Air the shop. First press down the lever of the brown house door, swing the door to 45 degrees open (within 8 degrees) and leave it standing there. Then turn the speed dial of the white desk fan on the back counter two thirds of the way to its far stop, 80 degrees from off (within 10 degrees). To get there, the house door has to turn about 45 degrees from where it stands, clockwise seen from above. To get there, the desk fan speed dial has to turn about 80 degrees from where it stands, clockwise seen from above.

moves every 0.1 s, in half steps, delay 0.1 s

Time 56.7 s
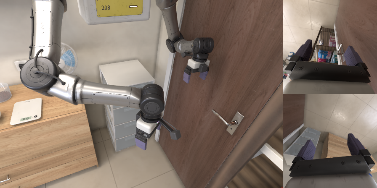C539 R515622346502600500447502415094e433568356 L576614433502600494592501538094e560596511

hold
B500496498
B499485493
B499471485
B499457479
B498447474
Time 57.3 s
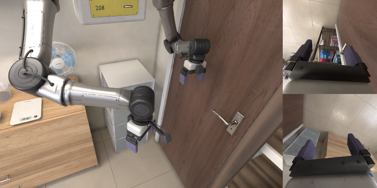C539 R504623342502600500445502417094e425568354 L568614426502600494593501536094e556596507

B499440470
B501438469
B502441470
B503447473
B504456478
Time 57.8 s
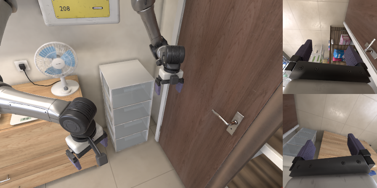C539 R462622325502600500436501423094e386568347 L535614403501600494597501525094e532596485

B504468484
B502483491
hold
hold
hold
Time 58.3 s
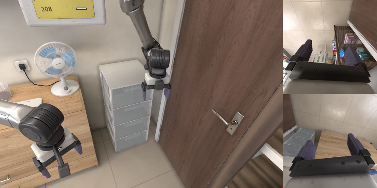C539 R447622319502600500433502426094e368568344 L523614394501600494598501522094e521596474

hold
hold
hold
E502500
E514499
E539496
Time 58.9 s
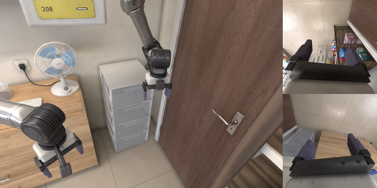C539 R447622319502600500433502426094e368568344 L523614394501600493598501522094e521596474

E571493
E603489
E630487
E649485
E659484
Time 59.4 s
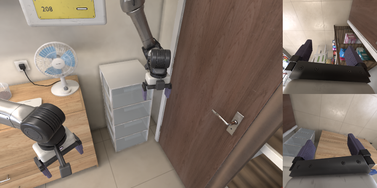C539 R447622319502600500433502426094e368568344 L523614394501600493598501522094e521596474

E659484
E648485
E628487
E600490
E566493
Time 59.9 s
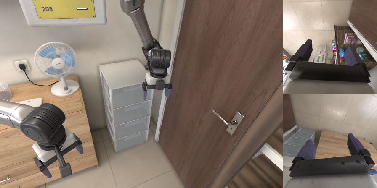C539 R447622319502600500433502426094e368568344 L523614394501600493598501522094e521596474

hold
hold
hold
hold
hold
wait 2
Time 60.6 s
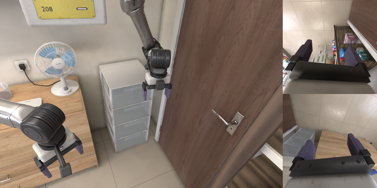C539 R447622319502600500433502426094e368568344 L523614394501600493598501522094e521596474

hold
L497500497499500501500
L495502491494502505500
L490504487493504510500e503498503
L486506483488504514500e507496504
L484504477485504517500e508496506
L480504473481504521500e505496506
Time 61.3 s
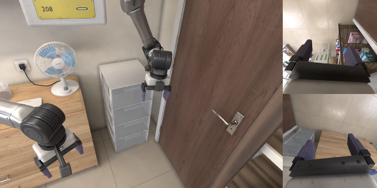C539 R447622319502600500433502426094e368568344 L521615391493599487598510519094e521596474

L477502467477504525500e504496507
L471498464475502529500e505496509
L470492460472500532500e507494507
L471486458471496536500e508494509
L474478455466492540500e508492512
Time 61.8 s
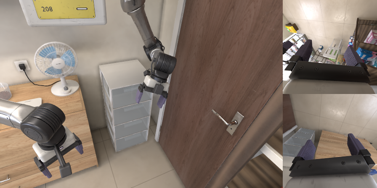C539 R447622319502600500433502426094e368568344 L514614381469589466592537512094e523595476

L479468454465488544500e508492512
L487460452463484546500e508492512
L497454450463478549500e510492510
L511446451463472551500e511492512
L530442453465466553500e510490513
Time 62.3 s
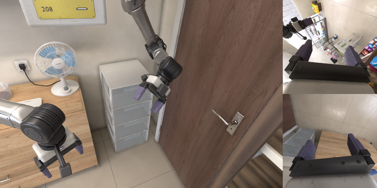C539 R447622319502600500433502426094e368568344 L510605369446555437567574506094e525593478

L551440455467458553500e510490513
L570444461472452554500e510490513
L590452467473448556500e510490513
L608462475477442555500e508490512
L626474485483438555500e508490512
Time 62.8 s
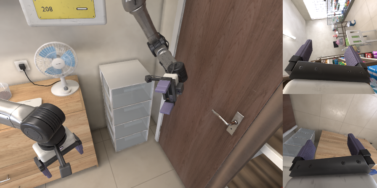C539 R447622319502600500433502426094e368568344 L527590358463509408523597501094e528590481

L637490497487434553500e508490512
L645508511494432552500e510490510
L646528524500430552500e510490510
L645544539504430551500e510490510
L636558553507432548500
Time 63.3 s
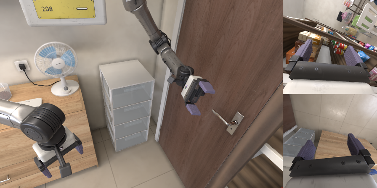C539 R447622319502600500433502426094e368568344 L564592360522499402476597493094e531587484

L623570566514434547500
L607578575517436547500e512488510
L590582580520440544500e507492507
L571584584521444543500e505494506
L556580585523448542500e508490506
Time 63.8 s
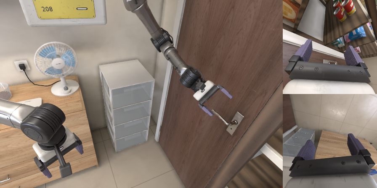C539 R447622319502600500433502426094e368568344 L593611379565530430444581482094e534584486

L542576585523452539500e510490505
L526570583523458536500e508492506
L513562575522464535500e507494504
L507552568520468530500
L501544559519474526500
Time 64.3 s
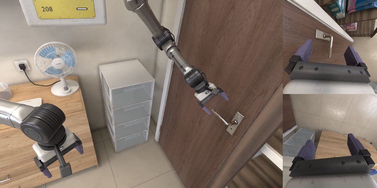C539 R447622320502600500433502426094e368568344 L601630400569564467428564472094e536582488

L497536552516478523500
L496528542514482520500
L493520531509486516500
L495514521507490510500
L495508513504494507500
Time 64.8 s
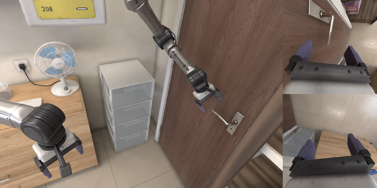C539 R447622319502600500433502426094e368568344 L600637411561578487423554466094e537581489

L498504504
hold
hold
hold
L516518496500500500460
L534536492501500499460
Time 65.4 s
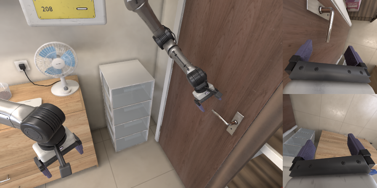C539 R447622319502600500433502426094e368568344 L600638412559580489422553466094e537581489

L547548489501500499460
L550554489
L548556490
L546554490500500500460
L537546493499500499464
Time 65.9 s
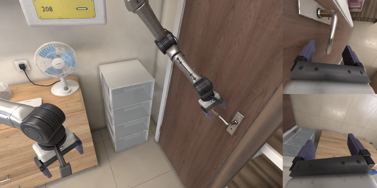C539 R447622319502600500433501426094e368568344 L611651410559580489423553466076e539584477

L528536495499500499460
L514522498500500500460
L507510499500500500460
L503504500500500500460
hold
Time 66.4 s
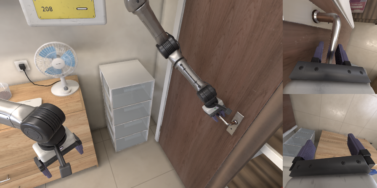C539 R447622319502600500433501426094e368568344 L617659409560579489423553466031e541585468

hold
hold
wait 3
L503498500
hold
hold
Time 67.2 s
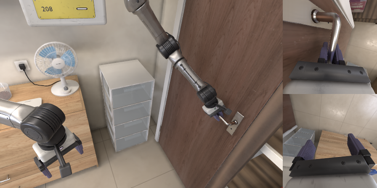C539 R447622319502600500433502426094e368568344 L617659409560580489423554466016e541585468

hold
L503506497487498495500
L504514496475498491500
L506518492468498486500
L507518490466498485500
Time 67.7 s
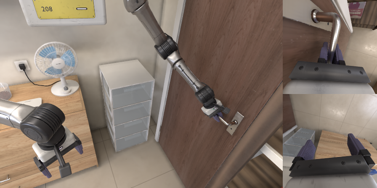C539 R447622319502600500433501426094e368568344 L618661408563575480425553460016e539587468

L509518489466498485500
L510516488465498486500
L510516488465498486500
L512516486465498486500
L510514488469498488500
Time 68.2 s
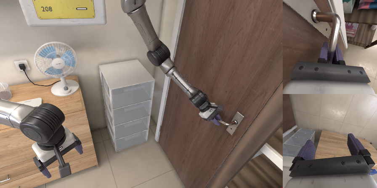C539 R446622319502600500433501426094e368568344 L619666405573556459432548445016e529594461

L507512487475498491500
L492508488485500495500
L475506488494504500500
L454504483499508501500
L436504478499512501500
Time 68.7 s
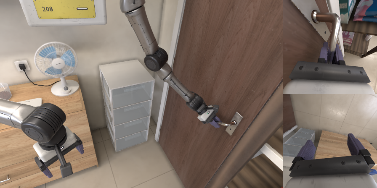C539 R447622320502600500433502426094e368568344 L618668402575544450434544440016e525597451

L419504478500514503500
L409502479504516504500
L400498485514518506500
L396494491522520509500
L395490497528520509500
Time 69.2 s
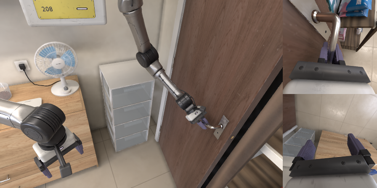C539 R447622319502600500433502426094e368568344 L596667398566550444425547454016e514600466

L402488502529518508500
L411486505531516507500
L413486508531516506500
L415484509532516505500
L409484512532516505500
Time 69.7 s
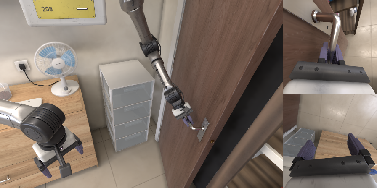C539 R447622319502600500433502426094e368568344 L573663398555568452417553481016e517594486

L403484514531518504500
L396486516527520502500
L392492520518520502500e488488531
L389498522510520502500
L392502525504520502500
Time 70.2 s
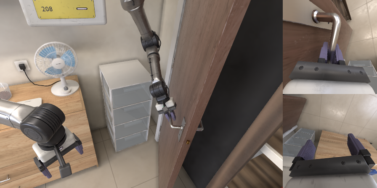C539 R447622319502600500433502426094e368568344 L548659402547579460416554508016e518589494

L393502530504520502500
L401502533504518502500
L410502533503518500500
L424502533503514500500
L437502529503512500500
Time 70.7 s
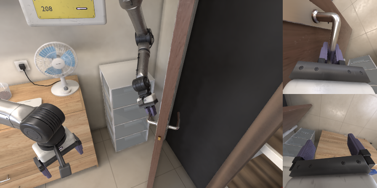C539 R447622319502600500433502426094e368568344 L523659408538579452419554524016e509587504

L453502526503508500500
L465502522503506500528
L480502516
L491502511503500500500
hold
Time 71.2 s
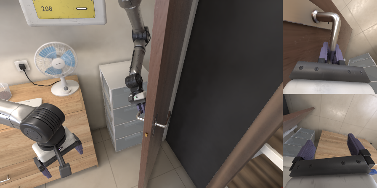C539 R447622319502600500433501426094e368568344 L513659413534579449421554530016e504585508

hold
hold
hold
hold
hold
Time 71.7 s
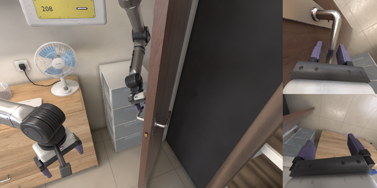C539 R447622319502600500433502426094e368568344 L513659413535579450421554530044e504585509

L487476512500500500505
L475450521500500500510
L460440496
L452444455500500500515
L447450424
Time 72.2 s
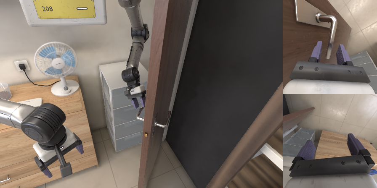C539 R447623320502600500433502426094e368568344 L507650414535580451421553531045e502582512

L449456417500500500513
L451460414
L451460414500500500503e469550427
L455464424
L465472440
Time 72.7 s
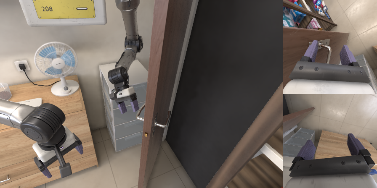C539 R447623319502600500433501426094e368568344 L493638392535580451421553530066e493595497

L478484465
hold
hold
hold
hold
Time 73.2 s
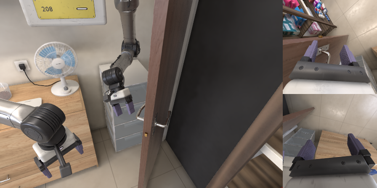C539 R447622319502600500433502426094e368568344 L490635386535580451421553530066e489599489

hold
B500499502
B501492506
B502483513
B503472520
B504463527
B505455533
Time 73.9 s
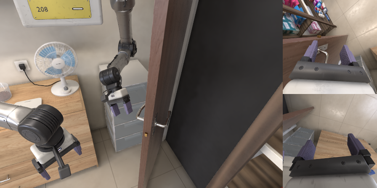C539 R445622318502600500436502424094e366568339 L486635386537580452420553528066e482599489

B504447538
B503441542
B502436546
B499432549
B496430551
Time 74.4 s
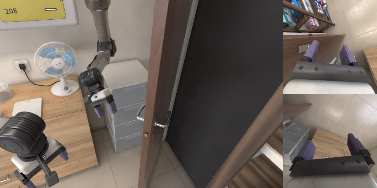C539 R437623311502600500447501415094e355568321 L468635384543580457417553516066e449599485

B494429551
B492431550
B490433549
B488437546
B486442543
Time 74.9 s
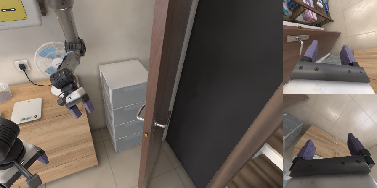C539 R425622306502600501464501407094e343568301 L441635383550580466415553501066e405599480

B486449538
B487457533
B489465527
B491473521
B493482514
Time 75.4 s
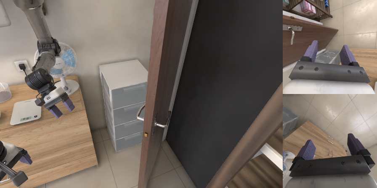C539 R414623305502600501476502403094e334568289 L421635384554580473416553489066e372599474

B496492507
hold
hold
hold
hold
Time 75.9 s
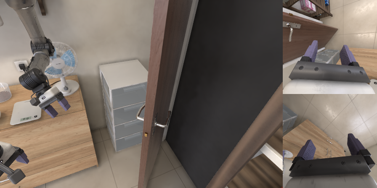C539 R413622305502600501479502402094e332568287 L417635384555580475417554487066e365599473

hold
hold
L498502499500502500500
L493506496502506501500
L484516492505516505500
L472524486508526508500
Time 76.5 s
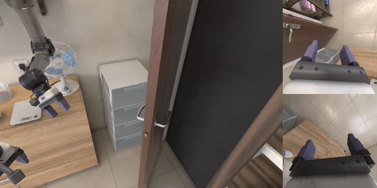C539 R413622305502600501479502402094e332568287 L416636384554580474416553489066e365599473

L459534485513536509500e524500507
L447544486515548511500e529500508
L438554490518556514500e538498511
L430560498520564516500e548498511
L420566509521570518500e553494514
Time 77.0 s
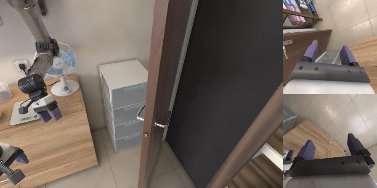C539 R413622305502600501479502402094e332568287 L405646380536588468414545526066e373599475

L414572527521578520500e558492517
L413574548524582521500e562490518
L416576568524584523500e568488517
L421574589523582527500e570482518
L430570611522580530500e571478520
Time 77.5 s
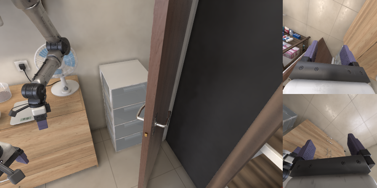C539 R413623305502600501479501402094e332568287 L383665389498597475449521584066e388597479

L443564631520578532500e571474520
L457554644521574534500
L473544655519566535500
L487534661517560535500
L501522664517552535500e564464518
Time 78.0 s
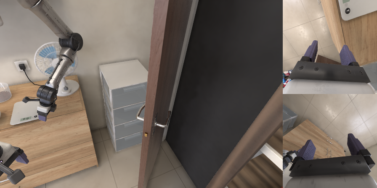C539 R413622305502600501479501402094e332568287 L369680423464593506512498599066e405590484

L514512659517542535500e561462516
L524504651514534532500e555462516
L528496641511528528500e547462515
L534490632509522527500e543462514
L536486615508516523500e536466514
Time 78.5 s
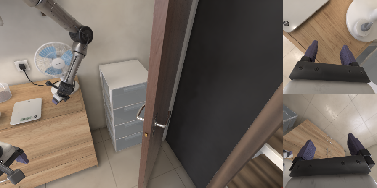C539 R413622305502600501479502402094e332568287 L372683464446577534548495588066e419581489

L534484599506512517500e529470511
L528484584505508513500e525474510
L527484568505506511500e520478507
L522488550502504508500e514484505
L512492532501502506500e509488504
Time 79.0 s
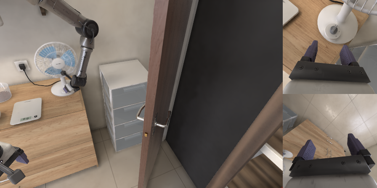C539 R413623305502600501479502402094e332568287 L381680489439566543557499582066e427573492

L506496517
hold
hold
hold
hold
hold
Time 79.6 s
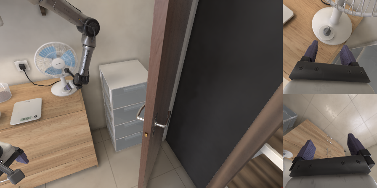C539 R413622305502600501479502402094e332568287 L383678493438564544558500581066e428571492

hold
L501502498
hold
L500500498
hold
L499500502500500500482
L485508508
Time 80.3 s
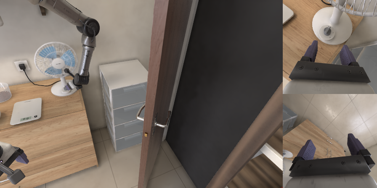C539 R413622305502600501479502402094e332568287 L383678493438564544558500581066e428571492

L465520517500498500500
L448528523500496500500
L443532528500494500500
L445532528
L448530525500496500500
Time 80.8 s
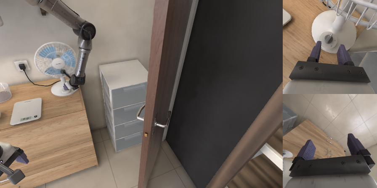C539 R413622305502600501479502402094e332568287 L372685498436564542555500583048e422576492

L458524522
L471518517500500498460
L482512512500500498460
L491508506500500500460
hold
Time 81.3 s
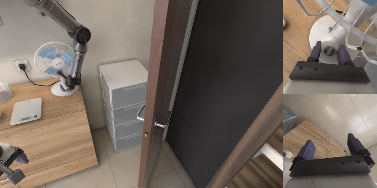C539 R413622305502600501479502402094e332568287 L363690503436565541554500584044e414581492

L500500500500500500461
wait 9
L502498500
hold
hold
L502498501502514500500
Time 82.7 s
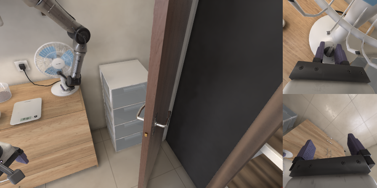C539 R413622305502600501479502402094e332568287 L363690503436564541554500584031e414582492

L502498501502530500500
L505498503500536500500
L505498503500536500500
L505498503500538500500
L505498503500538500500
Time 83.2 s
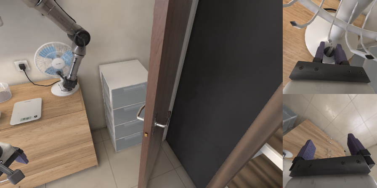C539 R412622305502600501479501402094e332568287 L364690503450564558575500566031e415584488

L505498503500538500500
L505498503500538502500
L507498502500538502500
L507498502500538500500
L507498502500538500500
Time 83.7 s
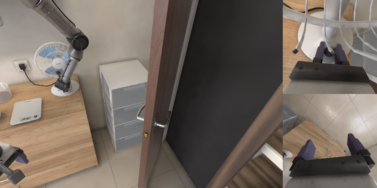C539 R412622305502600501479501402094e332568287 L365690504473564572593500536031e413587483

L506498501500538500500
L506498501500538502500
L506498501500538502500
L506498501500538500500
L506498501500538500500
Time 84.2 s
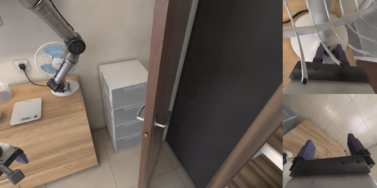C539 R412622305502600501479501402094e332568287 L366690504499565576600500501031e410591479

L506498501502538500500
L506498501502538500500
L506498499500536500500
L504498499500532500521
L504498499500520500500
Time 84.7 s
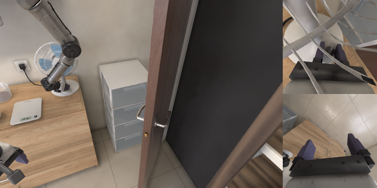C539 R412622305502600501479501402094e332568287 L367690504525564572595500468031e405595475

L502498500500510500500
hold
hold
L498500500
hold
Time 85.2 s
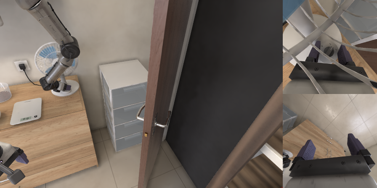C539 R413622305502600501479502402094e332568287 L367690504530564570592500461052e404596474

hold
hold
hold
hold
L499498496500500500504
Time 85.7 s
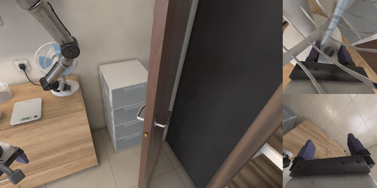C539 R413622305502600501479502402094e332568287 L367690504530564570592500461052e404596474

L491486480
L484474459500498500509
L481462439496494501500
L481456429493490504507
L482452424489486505500e536490487
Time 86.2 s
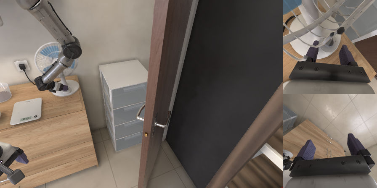C539 R413622305502600501479502402094e332568287 L364684494528566570593500463065e406595473

L481454422488486503503
L486460431490488502500
L487468446492490502500
L493480469494494501500
L497492486
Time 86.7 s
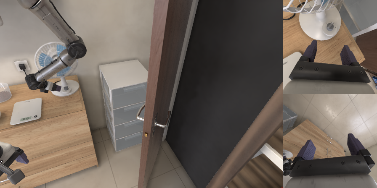C539 R413622305502600501479502402094e332568287 L360673477518573566596500474070e414593470

hold
hold
hold
hold
L498502500
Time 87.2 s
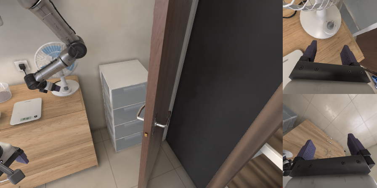C539 R413622305502600501479502402094e332568287 L359673476518573566597500474070e414593470

hold
hold
hold
hold
hold
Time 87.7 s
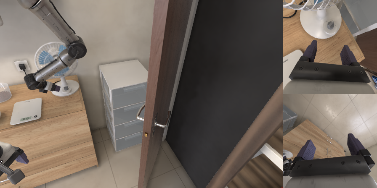C539 R413622305502600501479502402094e332568287 L359673477518573566597500474070e414593470

hold
hold
hold
hold
hold
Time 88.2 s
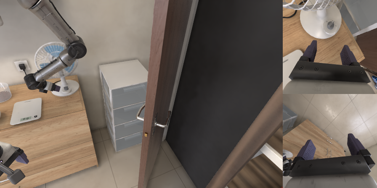C539 R413622305502600501479502402094e332568287 L359673477518573566597500474070e414593470

hold
hold
hold
hold
hold
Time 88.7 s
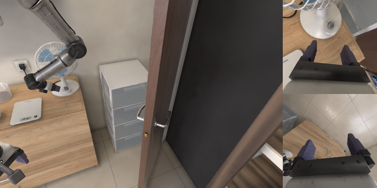C539 R413622305502600501479502402094e332568287 L359673477518573566597500474070e414593470

hold
hold
hold
hold
hold
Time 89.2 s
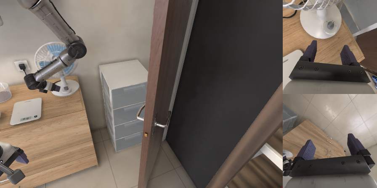C539 R413622305502600501479502402094e332568287 L359673477518573566597500474070e414593470

done
